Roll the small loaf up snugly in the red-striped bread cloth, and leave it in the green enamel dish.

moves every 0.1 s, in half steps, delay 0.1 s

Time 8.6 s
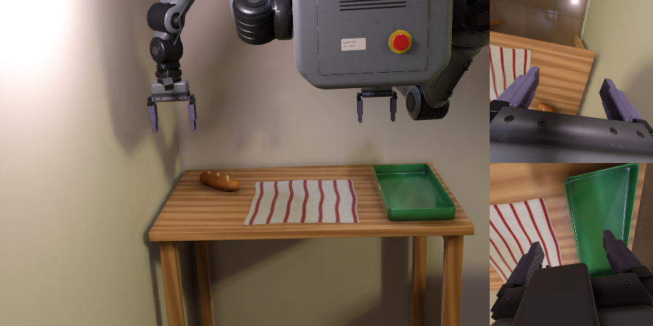C517 R600617739500600500600500491094e616584653 L446594654500600500400500509094e491468677

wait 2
R496496502502498498500
R490492505
R482486509504496496500
R477480511506494492500
R471474514507492490500
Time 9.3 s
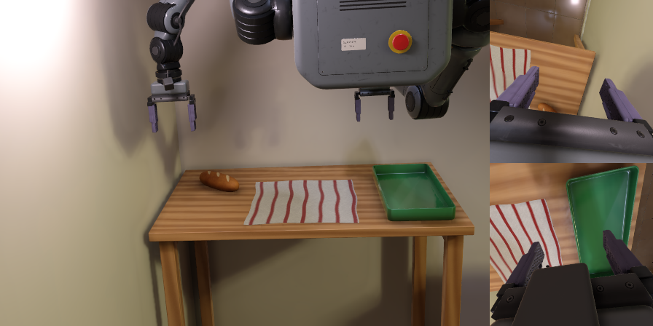C517 R598614740503600502600497494094e616583654 L446594654500600500400500509094e491468677

R465472514509492487500
R459468514511490485500
R455466514513488483500
R453462515515488483500
R449464513517486481500
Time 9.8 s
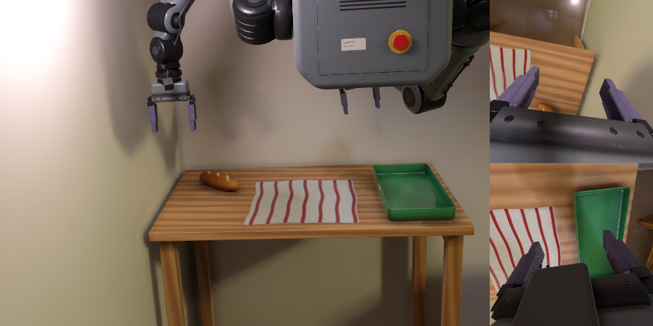C517 R587605744516598514599483502094e615578659 L446594654500600500400500509094e491468677

R447464511519486477500
R447464511521486475500
R450466509523486475500
R452470505523484473500
R454474504524484471500
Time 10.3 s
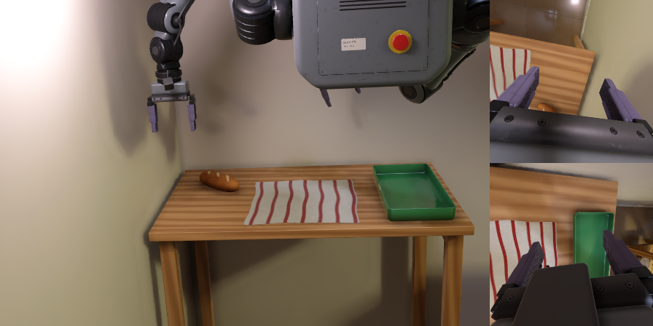C517 R573596747535587535591460510094e614570666 L446594654500600500400500509094e491468677

R456478510528484470500
R457488522533474472500
R448506537535458480500
R442534537527446489500e527474521
R447562521512442497500e529476518
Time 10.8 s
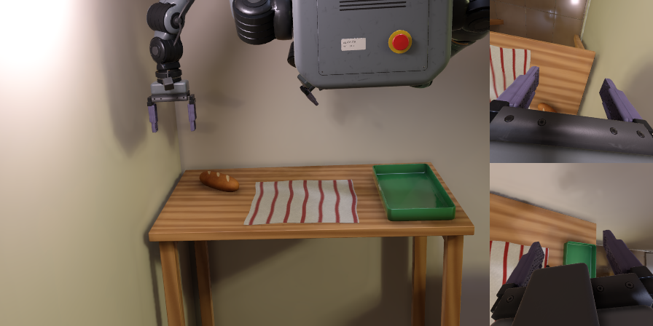C517 R559594753539561569574435516094e617561672 L446594654500600500400500509094e491468677

R464586498492444500500e533478516
R489604473476452501500e533480514
R511612449464462500500e533478514
R528606428456470498500e529476514
R521578409454476500500e523466517
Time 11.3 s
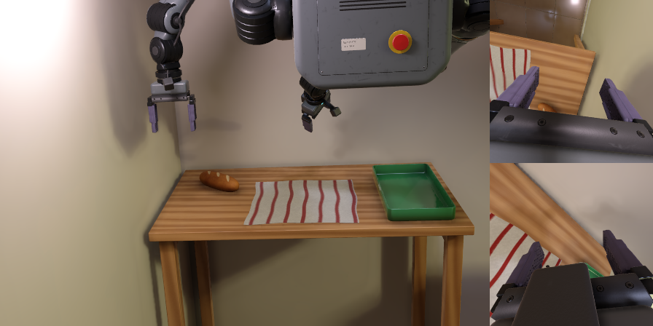C517 R555620747507572569558441556094e626555676 L446594654500600500400500509094e491468677

R486536391458478508500e515454519
R449500379467476516500e505446520
R439484369471476516500e497440520
R453486364470478510500e495440518
R475492367470480504500e495446514
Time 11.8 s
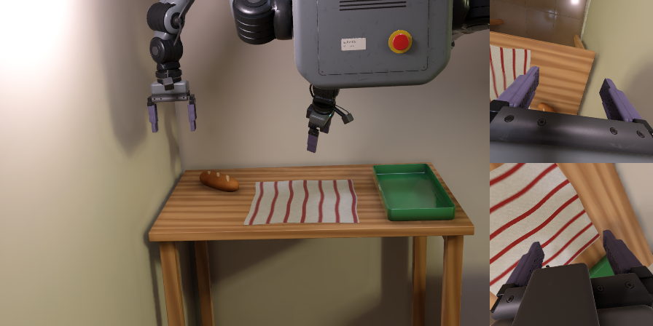C517 R548625716488590542546468583094e627540682 L446594654500600500400500509094e491468677

R497498370470484500500e495452510
R517502377472486496500e498454508
R534502386474488491500e498456506
R543502400475492489500e500458506
R545502413477496487500e498466504
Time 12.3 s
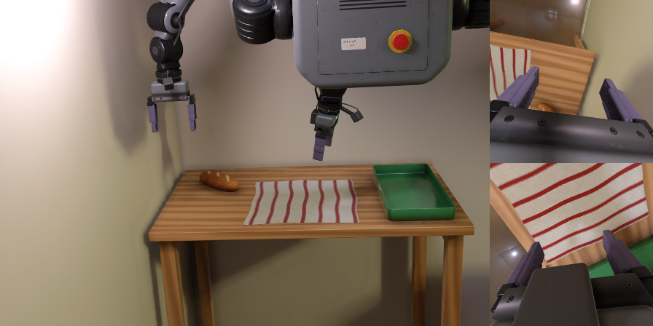C517 R552626683488598516534489593094e627528684 L446594654500600500400500509094e490468677

R544500426481496487500e496474502
R539498440485496489500e498476502
R536498454487498491500e498484500
R526498469492498492500e498488500
R515498481496500494500e494490500
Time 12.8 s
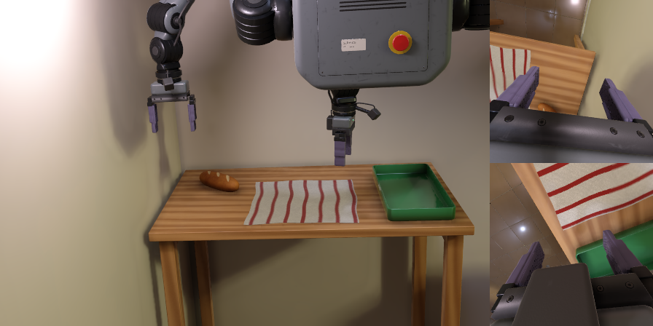C517 R564626667498600502531499595094e627522684 L446594654500600500400500509094e490468677

R505500490498500498500
hold
hold
hold
hold
B502499503
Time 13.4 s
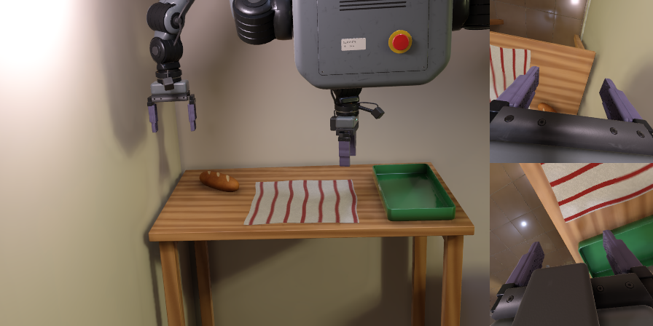C517 R565626665500600500531500595094e627521684 L446594654500600500400500509094e491468677

B511494513
B524486529
B537479544
B545475553
B547474556
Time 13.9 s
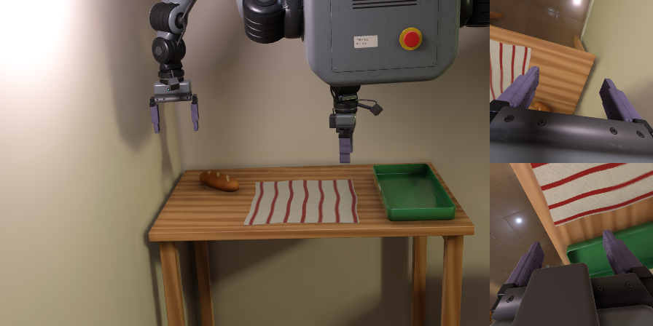C517 R565626678500600500519500598094e624521705 L449594652500600500400500497094e490468681

B545475553
B537479545
B526486532
B512494515
hold
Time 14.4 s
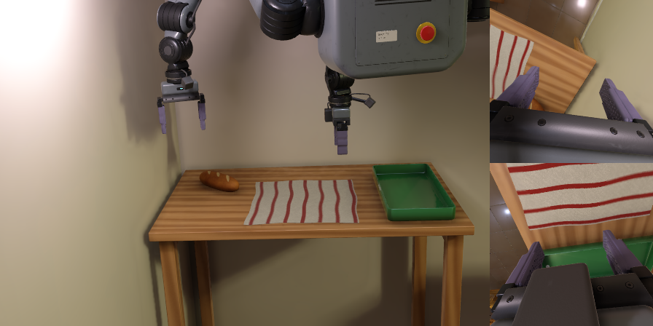C517 R564626695500600500505500600094e618521729 L453594652500600500402500482094e489468686

hold
R500500500
hold
hold
R495518478500502500482 L517512521500516500500
R488538457500502500460 L536524542500534500500
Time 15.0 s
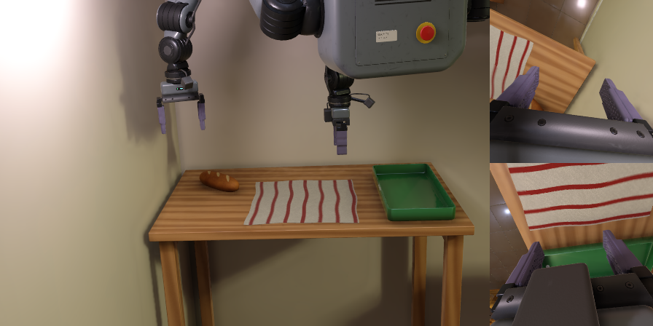C517 R564626694500600500505500600094e617523728 L453594652500600500401500484094e490469687

R485552443500502500460 L549532555500544500500
R483558441500504500460 L553534561500548500500
R483562439500504500460 L555536563500550500500
R483562439500502500463e468576468 L554536565500550500500
R483564441500502500500e476584463 L554536565500550500500
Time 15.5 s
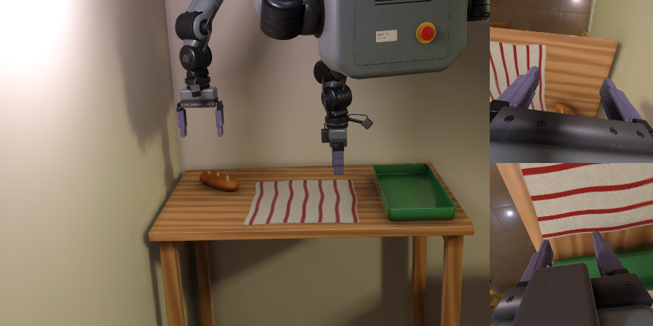C517 R559641678500600500508500600054e606540721 L467603668500600500404500528094e507476698

R485566445500504500500e488588461 L556536565500550500500
R488564455e496582462 L553536563500550500500
R492560464e506576464 L551534561502548498500
R495550478500502500500e516566469 L545530554502542498500
R497540488e519550477 L536524544500534500500
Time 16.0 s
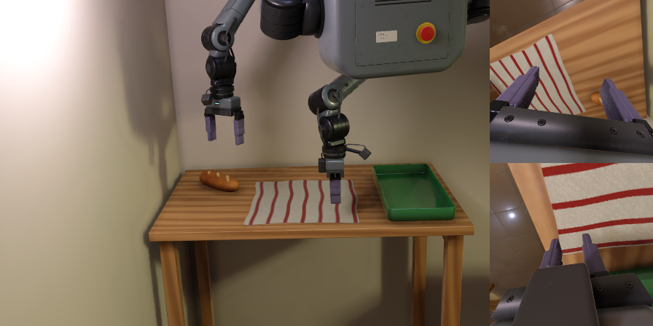C517 R556659665500600500510500599034e605561711 L482613685500600500427500568094e524484703

R500524496e511528487 L521514527500520500500
L506504508
hold
L500500500
L498502504500502500497
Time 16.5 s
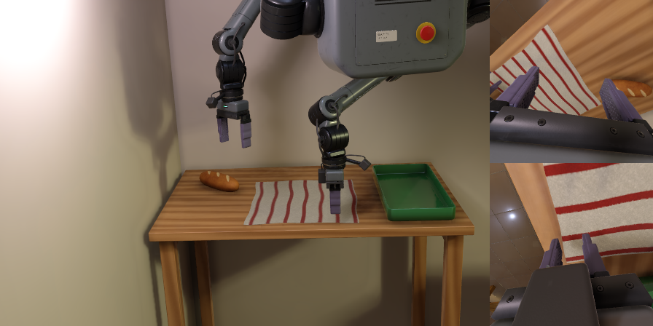C517 R555663664500600500511500599034e606565709 L486616690500600500436500577094e528486704

R494500502 L491516526500518500500
R488500505 L485530553500536500494
R484498507 L480540571500548500500
R482498507 L476544579500552500500
R482500509 L476546581500554500497e483548515
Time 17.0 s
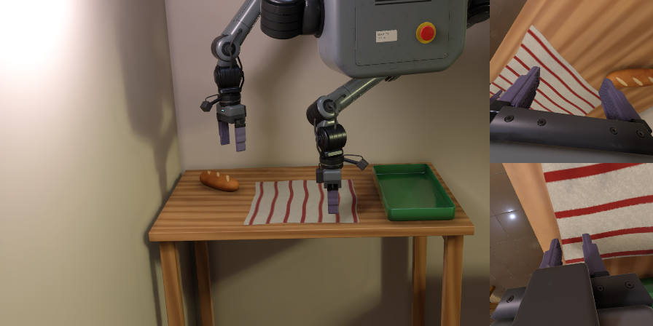C517 R553663665500600500511500599034e605564708 L482623702500600499461501592088e526495707

R482500509 L476546581502554500494
R482498509 L476546581502554500500
R482500507500498500500 L474546579502554502500
R484500507 L476546581502554500500
R486500507 L476546581500554500500
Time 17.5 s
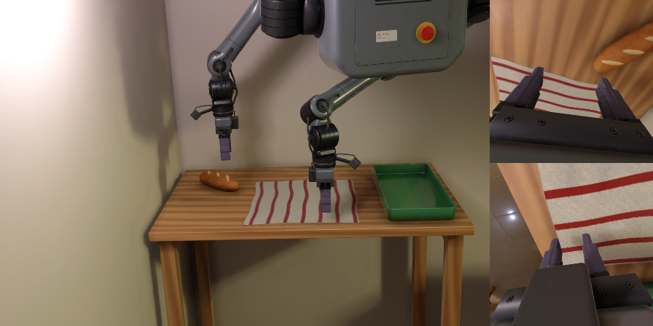C517 R548663668500600500510500599034e602564707 L476636725500600500512500599082e521510710

R486500507 L476546581500554502500e480578503
R486500505 L478544581502554500500e480588499
R488500505 L478544577502552500500e474590491
R488498505 L478540569502546500500e461586486
R490498505 L485532559502538500500e455568484
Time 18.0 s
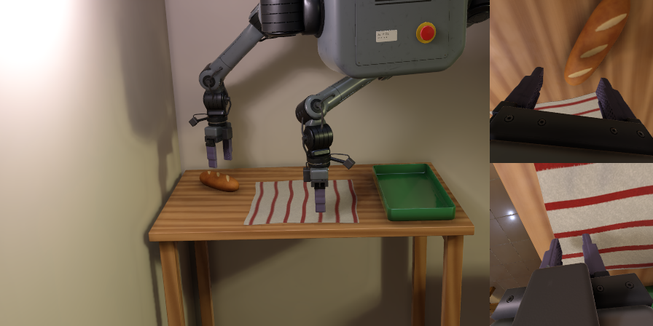C517 R544663669500600500510500599034e600563706 L470648747500600499559501581082e512534709

R492500504 L488524543502528500500e457550484
R496500502 L493512524502516500500e473528489
hold
L500500502
hold
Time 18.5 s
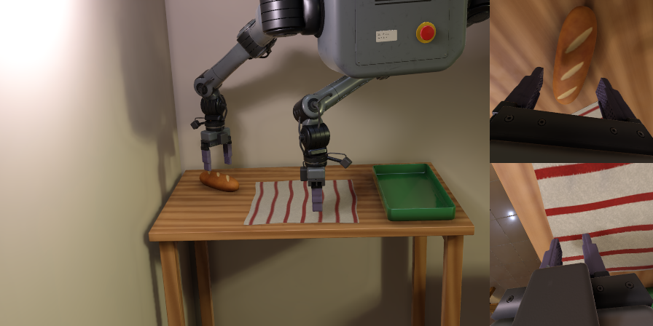C517 R543663670500600500510500599034e599563706 L467653754500600500573500569082e506541706

L500504500500500500497
L498524502500502500496
L498546502500504500500
L498556500
L498552502
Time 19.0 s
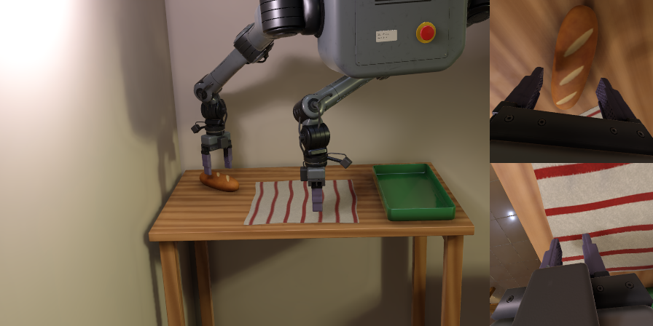C517 R543663670500600500510500599034e599563706 L467659755500600500574500567078e500548702

L496542502500500500497
L498530502
L498516502502500500497
hold
L500500502500500500497
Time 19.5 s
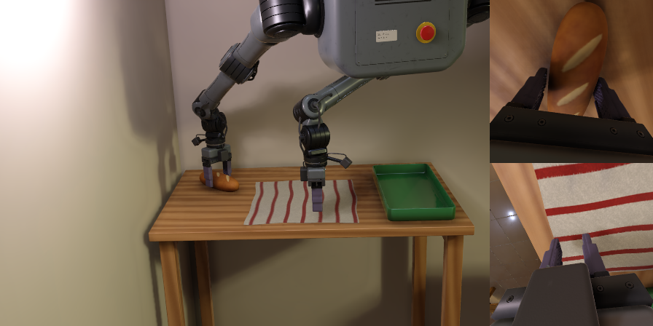C517 R543663670500600500510500599034e599563706 L467668755500600500574500567072e492557696

L498500500500500500500
L498500500500500500497
hold
hold
L504498498500500500497
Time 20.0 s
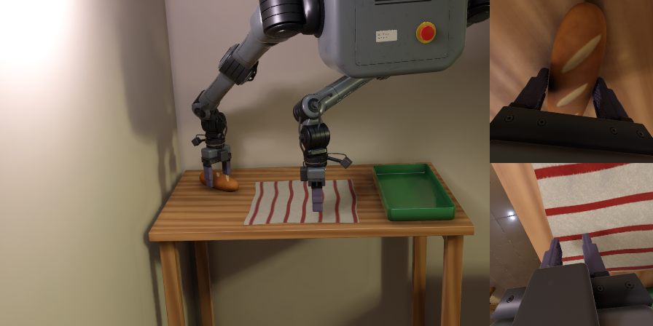C517 R543663670500600500510500599034e599563706 L467668755500600500574500567067e492558695

L508482492500494500500
L511462485500486500500
L517446477500476500497e599438551
L524442461500466500500e604440542
L535452446500460500500
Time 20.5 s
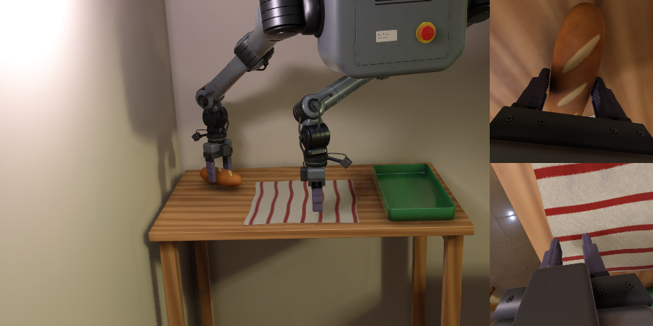C517 R543663670500600500510500599034e599563706 L470659751500600500564500577063e513544706

L546470429500454500500
L556490415498450500497
L559506411498450500496
L556512415498452500508e554468499
L554510419498454500500e524450505
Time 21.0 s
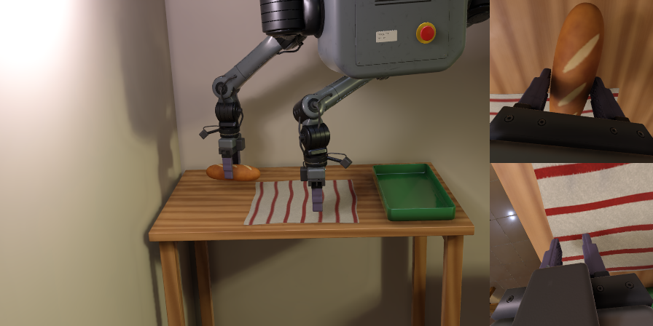C517 R543663670500600500510500599034e599563706 L484655730500600501524499597060e535534708

L548506427498458500508e510452505
L543504438498468500500e504462504
L528502458498480500500e502478502
L511500481e498490500
Le500500500
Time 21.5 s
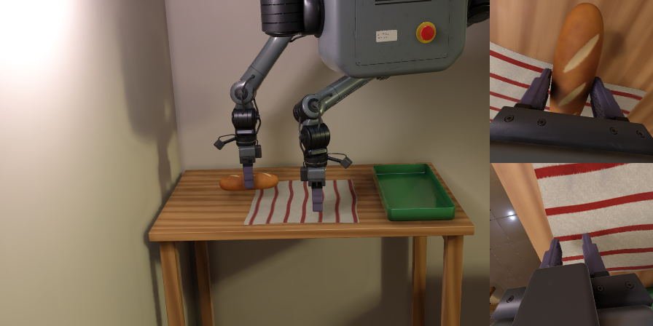C517 R543663670500600500510500599034e599563706 L494656714500600500494500600060e537525709

hold
hold
hold
hold
hold
B499500499
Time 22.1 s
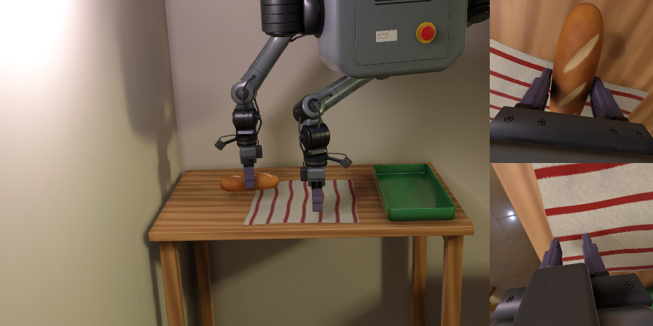C517 R543663670500600500510500599034e599563706 L494656714500600500494500600059e537525709

B493494494
B483484485
R506502498500498500500 B472474474
B463468467
B460465465
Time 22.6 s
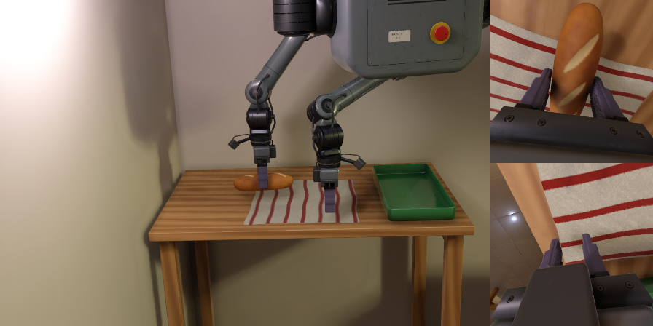C517 R558663664500600500517500599034e617563695 L512656711500600500502500600059e554525703

B461465466
B467470470
B477479479
B489490490
hold
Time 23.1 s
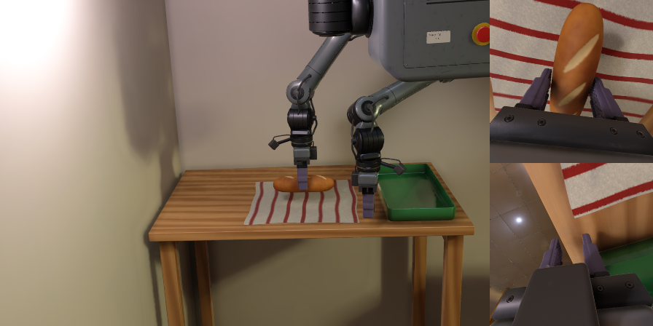C517 R578663652500600500526500597034e639563679 L537657703500600500511500599059e578525692

hold
hold
hold
hold
L498518500
L496540500
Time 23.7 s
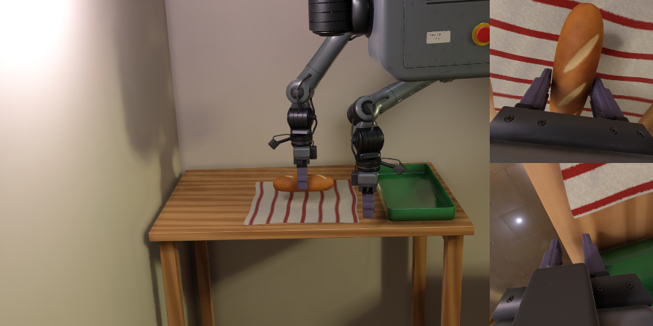C517 R577663653500600500526500597034e639563679 L536657704500600500511500599059e577527692

L496548498
L496544500
L498530500
L500514500502500500519
L500504500
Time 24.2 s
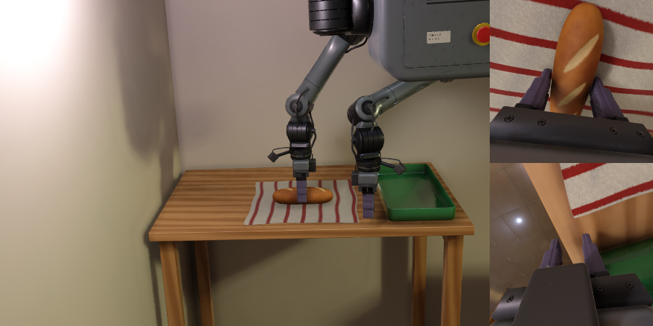C517 R577663653500600500526500597034e639563679 L535667704500600500511500599060e573534692

L500504500500500500500
hold
hold
hold
L498492500
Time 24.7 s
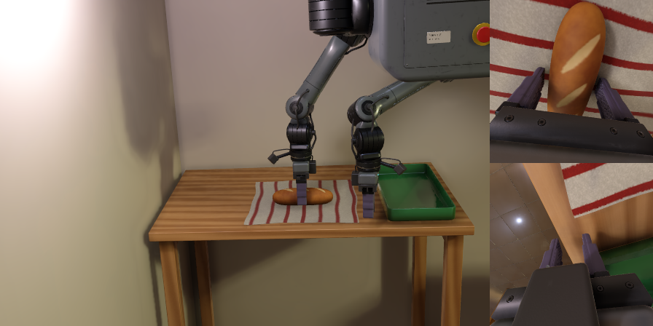C517 R577663653500600500526500597034e639563679 L535668704500600500511500599078e573535692

L490466497
L477436489
L468426468
L465434442500504500500
L469462416500508500500
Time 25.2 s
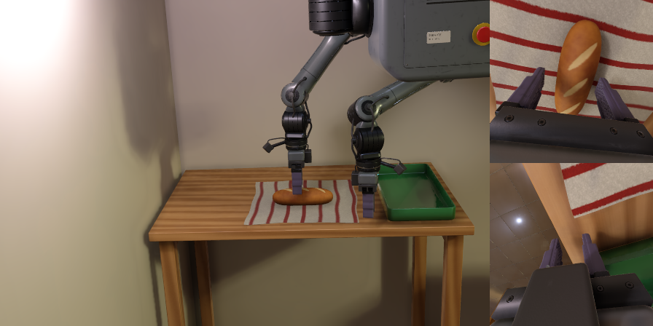C517 R577663653500600500526500597034e639563679 L529655699500600500511500599078e575525693

L475490403500510500500
L483516399498512498500e484530503
L487532403498512500500e480544501
L493540416500512500500
L498538434500510500500
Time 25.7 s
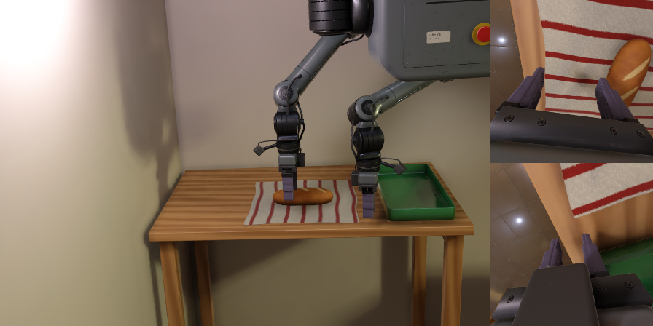C517 R577663653500600500526500597034e639563679 L524656673500600500521500598078e572534693

L498522464
hold
L500500500
hold
B501501501
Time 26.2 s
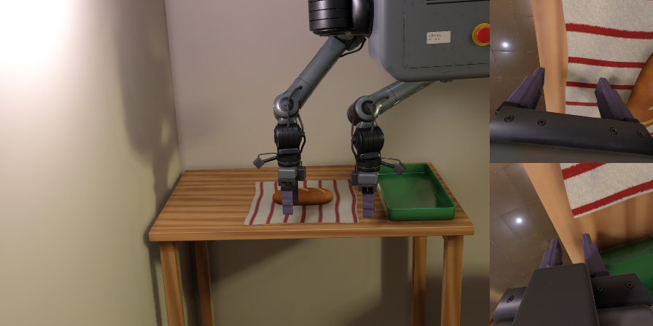C517 R577663653500600500526500597034e639563679 L524660666500600500525500597078e571537692

B508506510
B520514526
B531521539
B535524543
B531521538
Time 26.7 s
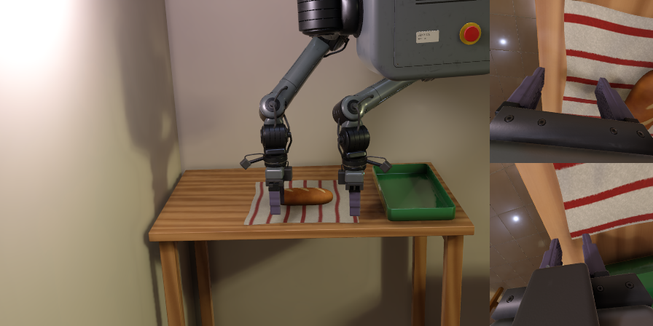C517 R564663661500600500516500599034e623563693 L509660669500600500515500599078e554537699

B519513524
hold
hold
hold
hold
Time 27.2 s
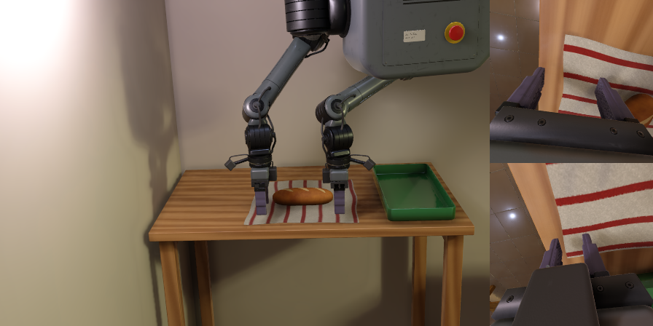C517 R558663663500600500511500599034e615563698 L503660669500600500510500599078e546537702

hold
hold
R500508502 L500510500500500500460
R502516502e510518493 L500522500500500500460
R504522500e511524489 L500528500500502500460
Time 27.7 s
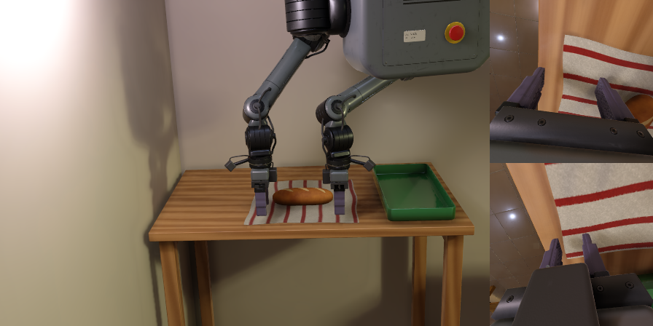C517 R558664664500600500511500599034e616565697 L503662669500600500511500599078e546539701

R502524500e511524487 L498530502
R500522502e509520489 L498528502
R500518500e507520490 L498524500500500500464
R500516500e507518490 L500520500
R500512500500500500488e508514492 L500516502500500500481
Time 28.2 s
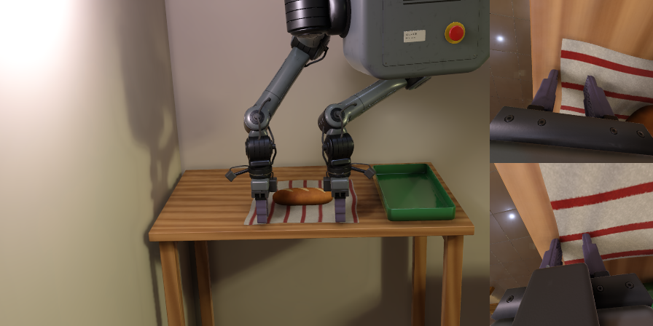C517 R558670664500600500512500599034e619570694 L503670669500600500511500599038e545544700

R502506504 L502510506
R502504508500500500490 L500504508500500500480
R503504512 L503502510
R503504514 L503502510500502500494
R503504512500500500490 L503502510500502500494
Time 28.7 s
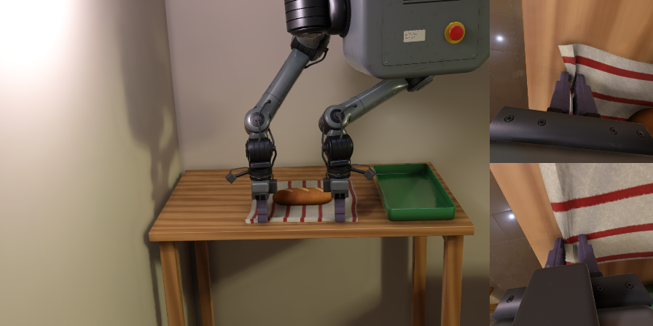C517 R559670665500600500511500599022e620571695 L503670671500600500512500599003e545544700

R503504512500500500490 L500502508500500500500
R502504508500500500490 L500502508
R502504504502502500490
R502504502502502500490
R502504500500500500491
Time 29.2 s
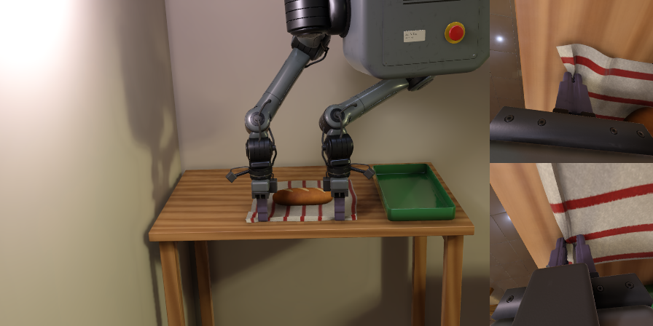C517 R559670667500600500512500599014e620570695 L503670672500600500512500599003e545544700

R502504502500500500493
hold
R502504502500500500495
hold
R504504500
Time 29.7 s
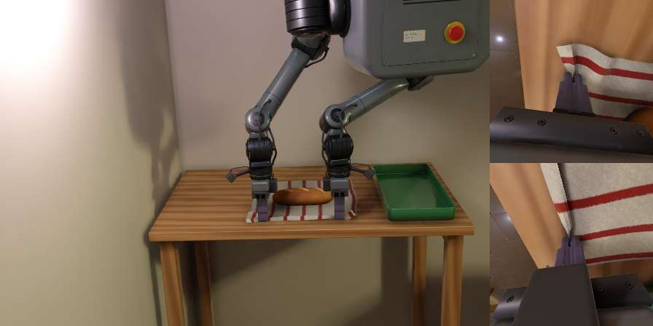C517 R559670667500600500512500599002e620570695 L503670672500600500512500599003e545544700

hold
R504490508 L503488510
R505464524 L503460526
R504438540498500500500 L502434542498500500500
R505422550494500498500 L503420550494500500500
R507422558492500498500e519442549 L507420558492500502500e528418508
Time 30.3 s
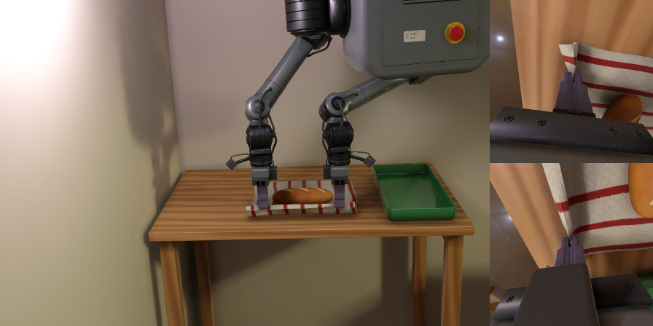C517 R560658675500600498512502599002e624565702 L504658680500600498512502599003e550532702

R508432566490500501500e519428553 L508428568490500503500e516414505
R508450578488500501500e521426549 L508448580488500501500e504430502
R509474588488500501500e524444537 L509474594488500501500e500458500
R511500594488500501500 L511502596488500501500e492490502
R511526590490500503500 L511528592490500501500
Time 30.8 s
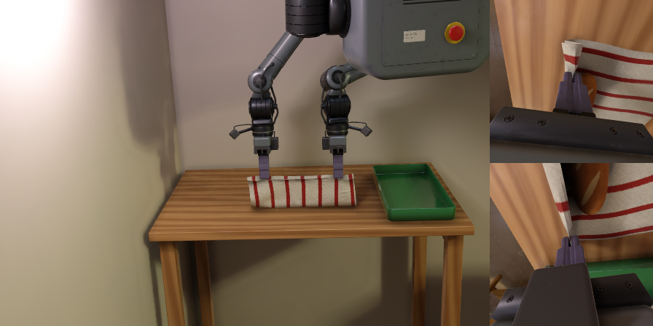C517 R562648697499599488512512599002e630549713 L507647703499599488512512599003e552517703

R508548574490500503500e504522492 L508548576490500501500
R507562550490500501500e489534481 L505562552490500501500
R504558532494500500518 L502562532494500502517
R501546522496500500500 L501552518496500502500
R503530514498500500532 L501532512498500500531e490538497
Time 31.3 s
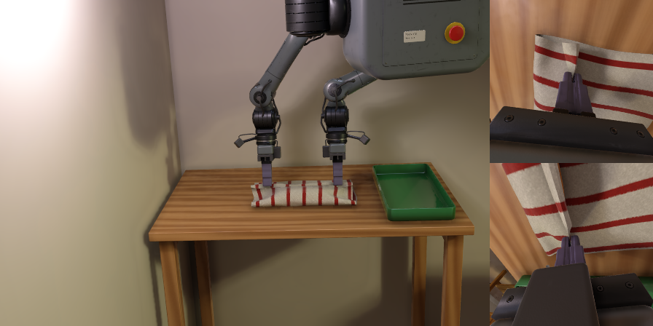C517 R564661710498598480511520597002e627556709 L509662716498598479511521597003e544531703

R500514506 L500514504
hold
hold
hold
L500500502
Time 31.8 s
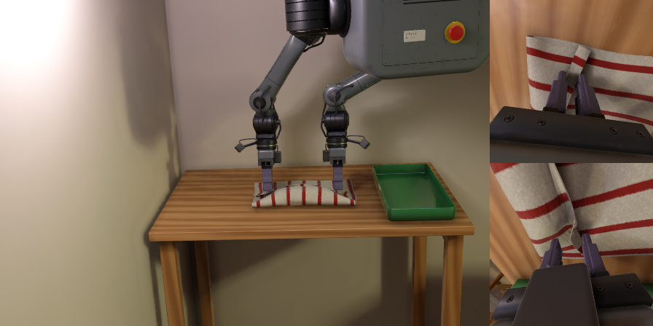C517 R564663711498598480511520597034e626557708 L509663717498598479511521597033e544533703

hold
hold
R503498518502500500500 L503498518502500500500
R507496552506500500500 L505496550506500500500e498506498
R509494584510500499500 L508494582510500499500e498516496
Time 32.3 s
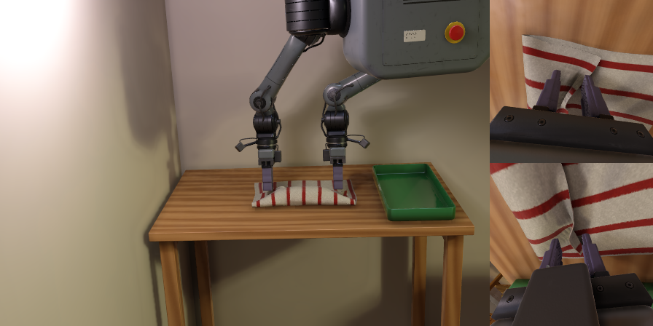C517 R565663716498598482511518598034e625556708 L509663722498598482511518598034e544534703

R509496600516500499500 L509496598516500499500e494526496
R512500604520500497500 L511500602520500497500e492532492
R509502602520500497500 L511502600520500497500e482538493
R509504586516500499500 L509504584516500497500e477538489
R507504564510500499500 L505504562510500499500e474534491
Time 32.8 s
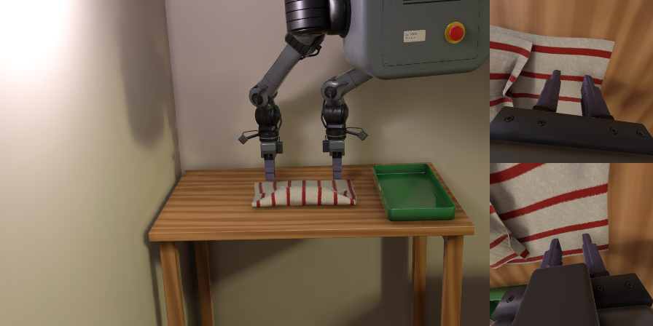C517 R568663742500600497512503599034e616554705 L512663748500600497512503599034e540543701

R509506548506500498500e445520451 L506506546506500500500e471532490
R500500530504500500500e462516460 L502504528e480522493
Re485508483 Le492508496
hold
hold
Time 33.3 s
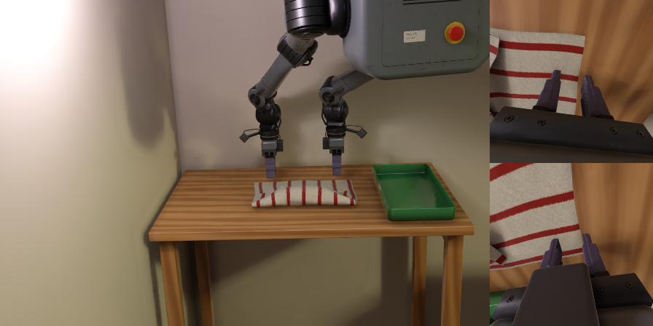C517 R569663749500600500512500599034e608557697 L513663755500600500512500599034e535548699

L500500500
hold
R502506500500500502500 L500506500
R508522502500500506500e525504517 L496522496
R512536499502500506500e529510514 L494534492e477538483
R510536499e505520490 L494536494
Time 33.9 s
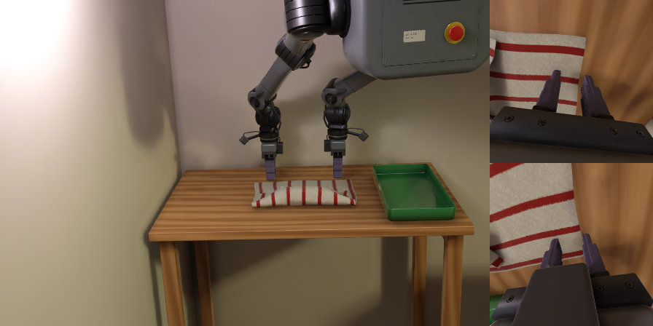C517 R570667749497600501512500599034e612558699 L512668754500600500512500599034e532552698

R502528496500500502488e493522478 L498528496500500500489
R498514496e500506496 L498514492
R500506492500500500490e511494511 L499506490500500500490
R499506486500500500490e513494515 L499506486500500500500
R499506484500500500490e513496515 L499506482500500500490
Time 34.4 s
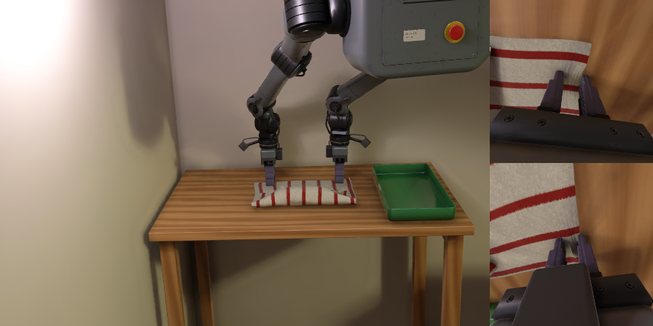C517 R570670748497600501512499599024e613559699 L512670753500600501512500599023e531554696

R499506484498500500490e513494511 L499506482498500500490
R499506486498500500490e511494509 L499506484498500500490
R501506490500500500494e508500506 L499506488498500500490
R502506492500500500494 L502506492498500500493
L502506492500500500494
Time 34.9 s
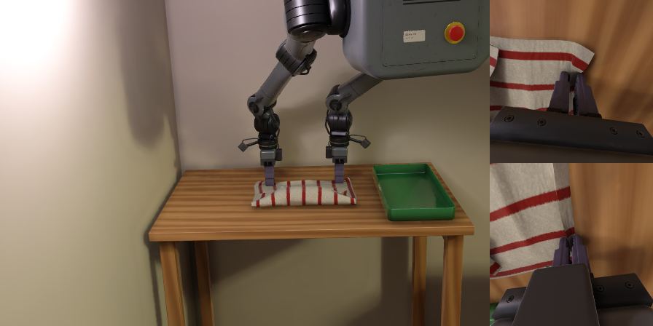C517 R570670747497600501512499599004e615558701 L511670752500600500512500599013e534553697

L502506492500500500494
R502506494498500502495
hold
L500506494498498500495
hold
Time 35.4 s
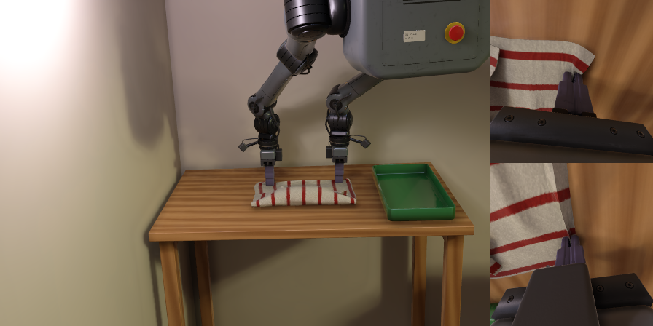C517 R570670747496600501512500599002e615558702 L511670751500600500512500599004e534553697

hold
R503490480504500498500 L501488484504500500500
R500468468508500498500e567470554 L498468472508500500500
R498444470512500499500 L498448472512500499500
R494426464514500499500 L490432466516500499500e565420517
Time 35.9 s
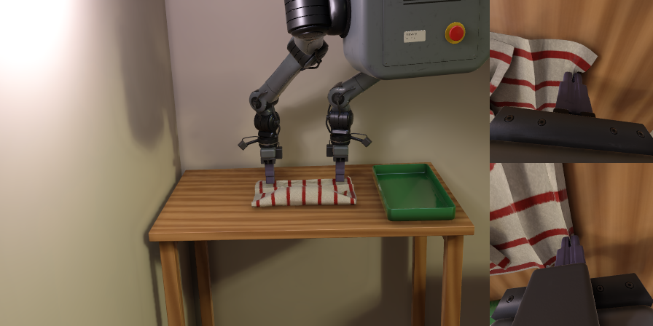C517 R570664741497600506512494599002e626552711 L511664746501600506511494599002e547546699

R493420452516500497500 L492426456518500497500e535388520
R493420448516500497500 L495424450516500497500e513384517
R493422442518500497500 L495426444516500499500e505392510
R493426438518500497500e497458510 L497430440516500499500e502410502
R492438428518500497500e478462503 L492440432516500499500e494430500
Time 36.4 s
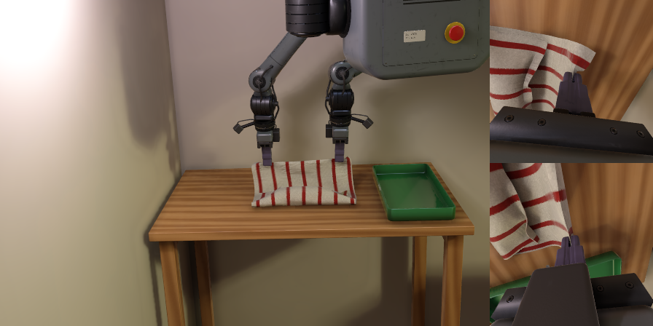C517 R568642727499597523512477597002e633539717 L509643733502597523511477597002e552517703

R491458416518500497500 L492460422518500497500e484456501
R491478406514500497500e455510480 L491478410516500497500
R491492402510500497500e453526475 L489492406510500497500
R491504404e450526471 L489504408
R487518407 L489516412
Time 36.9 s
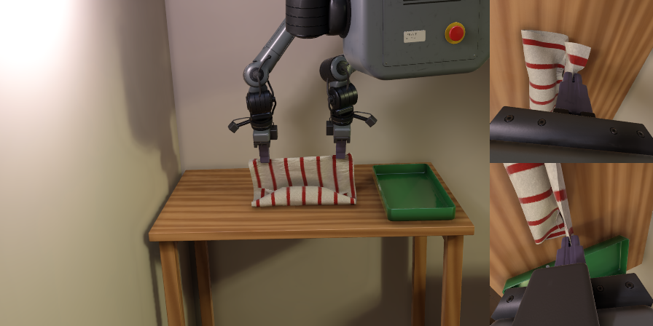C517 R565636702500594534511466593002e621541713 L507638709504594534511466593002e547512703

R489534410 L491532416500500500500
R491550416 L492548422
R492564430 L492562434e472578500
R495576444 L493574450
R498580460 L496578464
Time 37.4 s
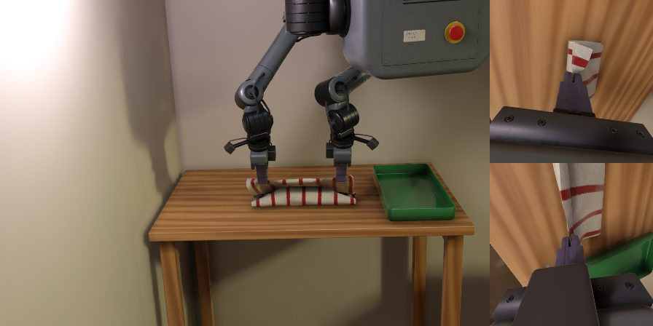C517 R562651681501594534511466593002e610553701 L504652690504594534511466593002e539530704

R497578474e506564464 L499572478
R499570484500500500518e520568469 L499562488500500500518
R501554490e523556477 L500550494
R500536496500500502532e519536485 L498534496500500502532
R500516498e510516493
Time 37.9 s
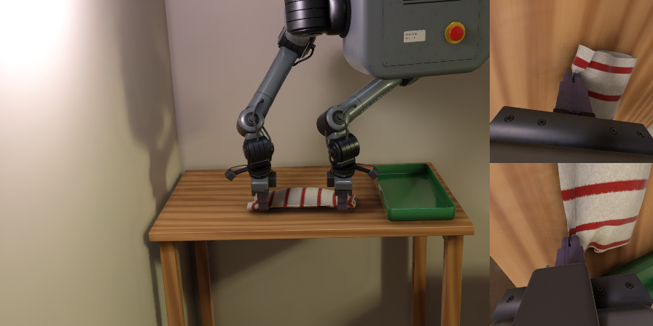C517 R562667677501594534511466593002e614568693 L504667686504594534511466593005e535543701

Re502504498 L500502500
R500500500
hold
hold
R498492494e500504496 L496490494
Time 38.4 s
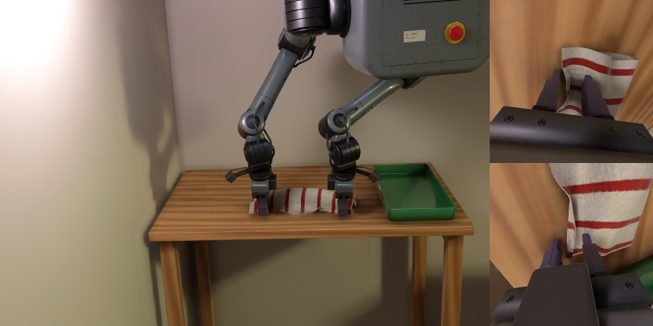C517 R562668677500594534511466593034e614568693 L504668686504594534511466593034e535543701

R491470480e495506490 L487464481
R483448479498500500500 L479442485498500500500
R474432499492498504500 L473432517492500500500
R468432532486498509523e513456547 L475438553486500501521
R455450557483498511500e523454553 L476458579482500501500
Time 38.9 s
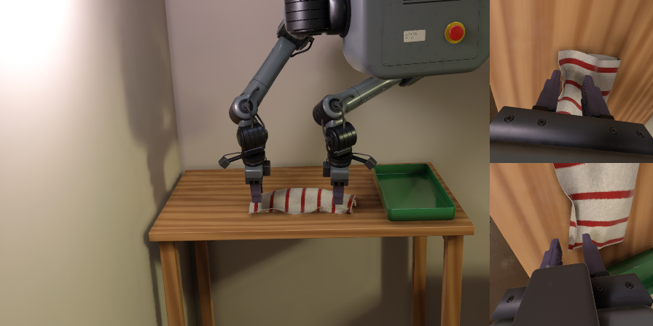C517 R557654677497596529512472595034e615564697 L499653689503596528511471595034e537532703

R443470563479498513540e528466543 L477478589478500501540
R438486569477498515540e528476533 L477488593478500503540
R438494571479498515540 L479494595478500503540
R440500567479498515540 L481500595478500503540
R445504561483498513537 L481502589480500503536
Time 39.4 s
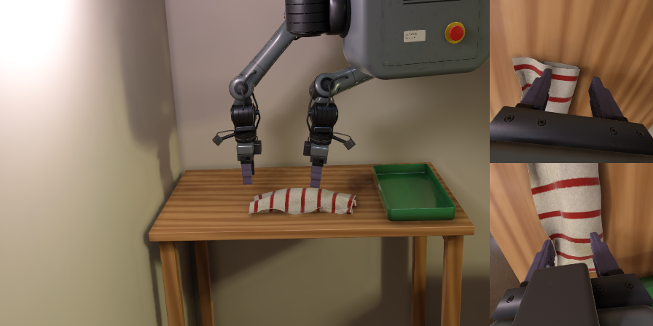C517 R540650695484598509512493599071e620557705 L493650715501600508512492599073e541524704

R455506553488500509500 L482502583484500503500
R466504536492500506500 L485502565490500501500
R485502517 L494502532496500500500
hold
hold
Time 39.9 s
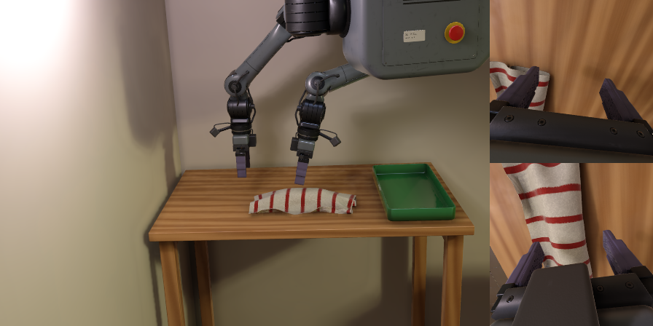C517 R533650703479598502512500599094e617557704 L490651729500600500512500599094e536527704

L500500500
R500510496500500500497
R499534484500500500496
R497552478
R499562486
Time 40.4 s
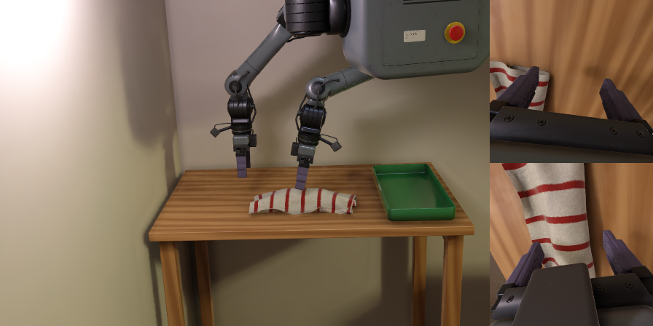C517 R533657701479598502512500599093e616560701 L490651729500600500512500599094e536527704

R500558498
R500548502500500500497
R500532500
R500514500500500500497
hold
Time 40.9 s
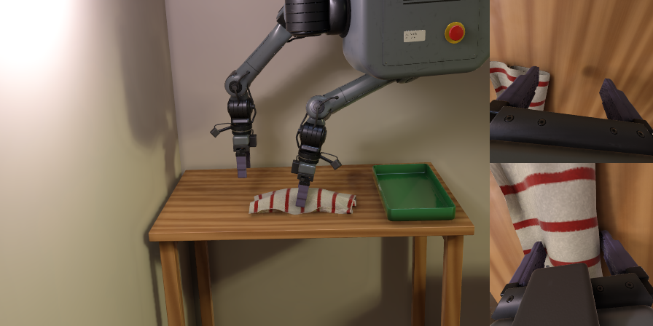C517 R533668700479598502512500599084e613565695 L490651729500600500512500599094e536527704

R500500502500500500497
R500500500
R500500500500500500497
hold
R500500500500500500497
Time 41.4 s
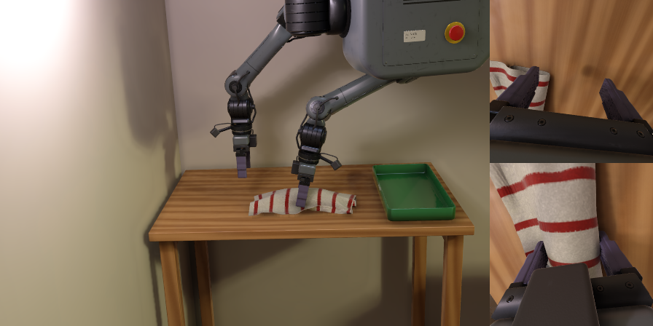C517 R533668700479598502512500599078e613565695 L490651729500600500512500599094e536527704

hold
R500500500500500500497
hold
R500500500500500500497
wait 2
R500490500e500490508
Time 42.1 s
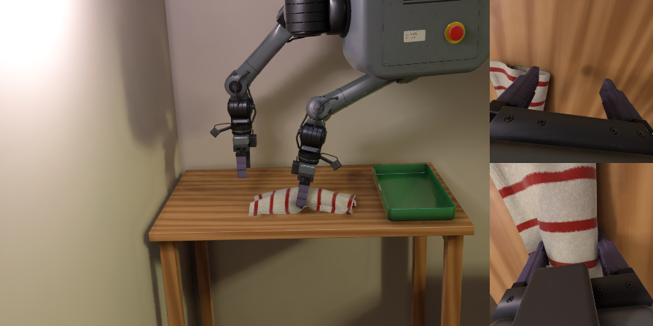C517 R533668700479598502512500599073e613565695 L490651729500600500512500599094e536527704

R502466500e507480522
R504440502500494500500
R510420501500478500500
R522414501500464500500
R536420502500456500500
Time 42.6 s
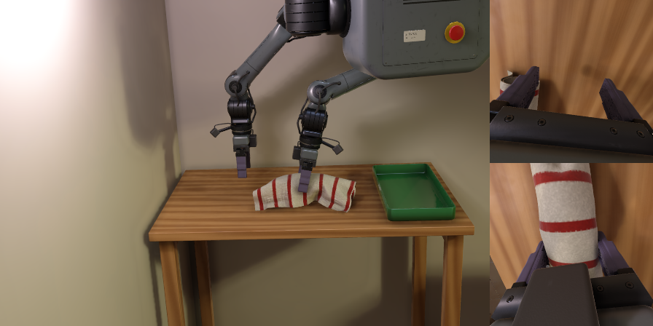C517 R536652700479598499497500600073e619556705 L490651729500600500512500599094e536527704

R550432503500452500500
R566450504500450500500e557454547
R578468506500448500500
R587486507498448498500
R589496507498450498500
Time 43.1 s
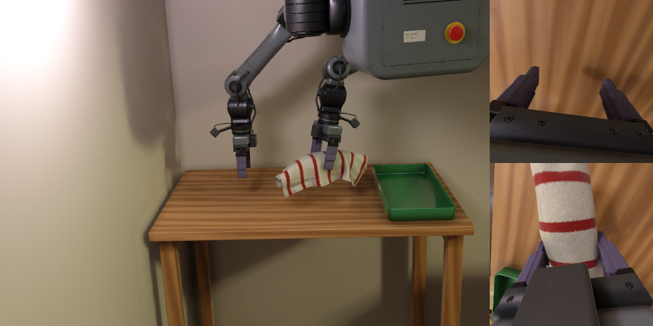C517 R555640702482598490451500587073e636545716 L490651729500600500512500599094e536527704

R589500509500452500500
R591504509500450500500
R589506511500450500500e555472515
R589508511500450500500e551468513
R587510513500450500496e549474509
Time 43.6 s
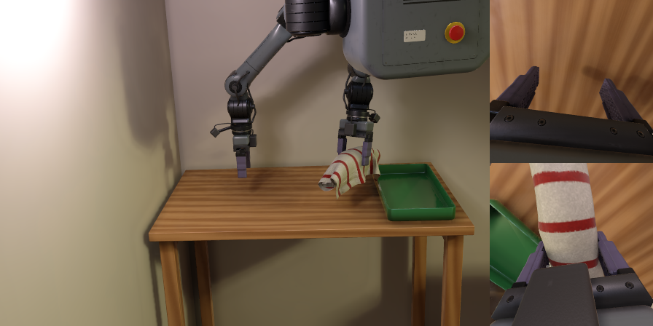C517 R579641704488598483416499554073e653538721 L490651729500600500512500599094e536527704

R589516511498450498508
R587522509500452498500
R580528506500454500500
R570530502500462500500
R552524499500474500500
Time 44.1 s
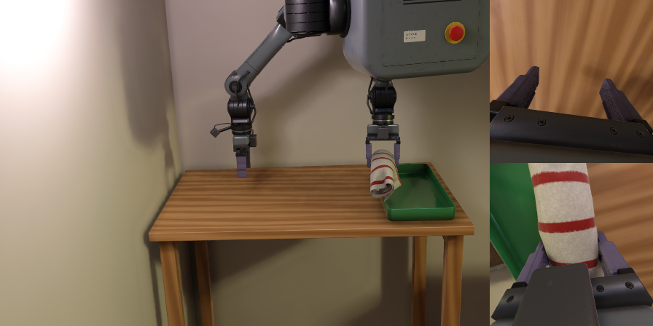C517 R602647706497598479401500514073e664536722 L490651729500600500512500599094e536527704

R526512499
hold
hold
hold
hold
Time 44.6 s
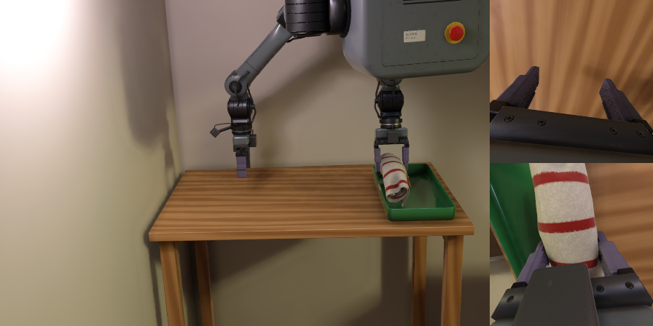C517 R605649706498598479400500509073e666536721 L490651729500600500512500599094e536527704

hold
R500500500500498500500
hold
hold
hold
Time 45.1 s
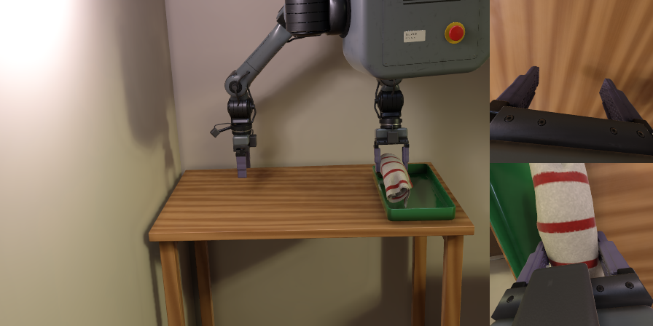C517 R605649706498598479400500508073e665536721 L490651729500600500512500599094e536527704

hold
hold
hold
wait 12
R530496498
R562494495500498500500
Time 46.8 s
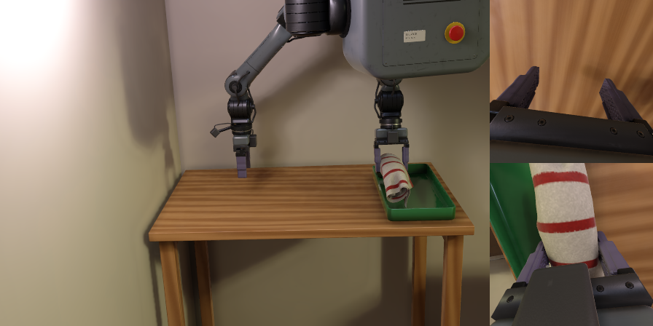C517 R608649705498598479400500508073e668535721 L490651729500600500512500599094e536527704

R582496494500496500500
R586504493500496500500e585504479
R584524495e577522474
R576544496500498500500e565534470
R566554496e549538471
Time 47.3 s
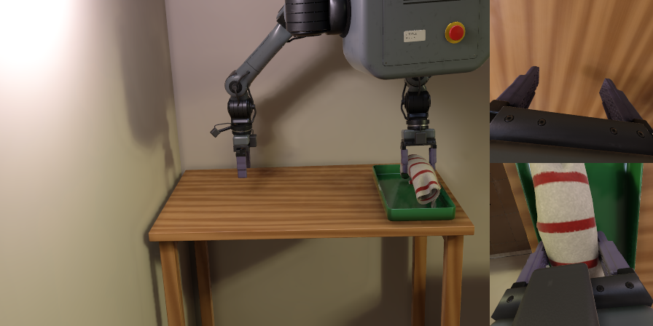C517 R630654704499598479400500505073e688538715 L490651729500600500512500599094e536527704

R558556497
R544548500e527530479
R538540498500500498521e523532479
R526530497e513524485
R514522495
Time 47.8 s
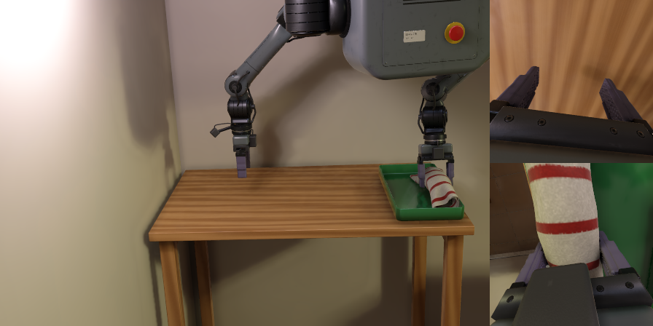C517 R641664704500598479400501505075e695546710 L490651729500600500512500599094e536527704

hold
hold
hold
hold
hold
hold
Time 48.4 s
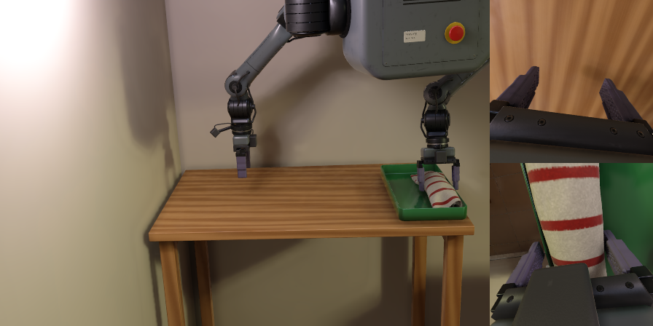C517 R641666703499598479400500505094e695547709 L490651729500600500512500599094e536527704

R500468500
R500434500
R500414504
R498410500
R500414498
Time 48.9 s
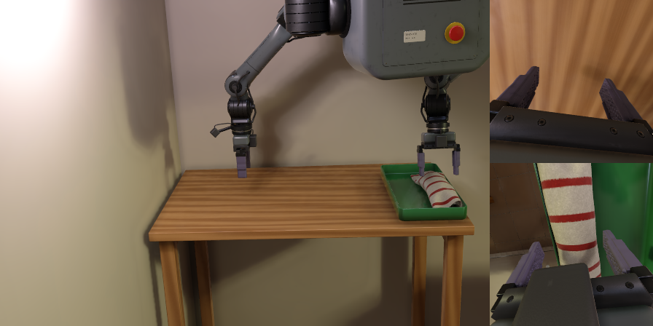C517 R641649703499598480400500505094e701537709 L490651729500600500512500599094e536527704

R500424500e518454499
R500456500
R500486500
hold
hold
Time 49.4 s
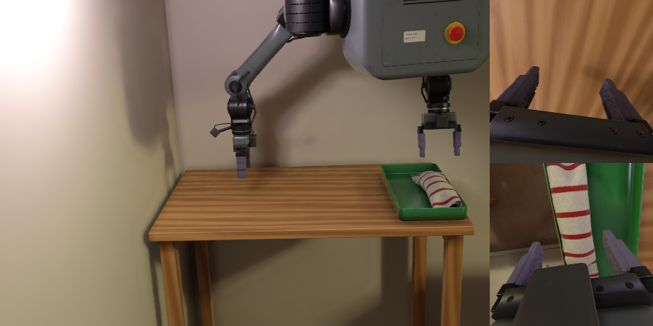C517 R641638703499598479400500505094e704531709 L490651728500600500512500599094e536527704

hold
hold
hold
hold
hold
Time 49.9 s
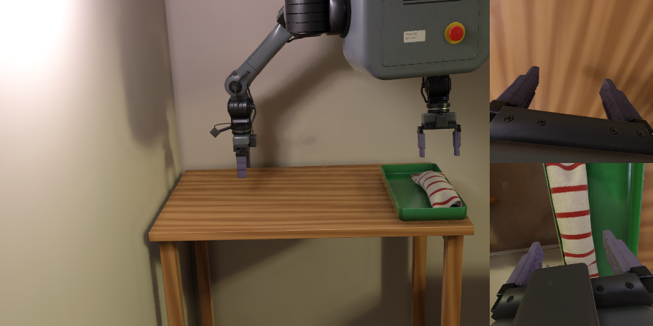C517 R641639703499598479400500505094e703531709 L490651729500600500512500599094e536527704

hold
hold
hold
hold
hold
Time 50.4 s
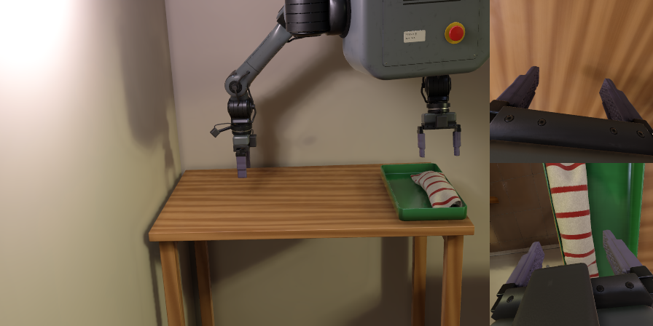C517 R641639703499598479400500505094e703531709 L490651729500600500512500599094e536527704

done
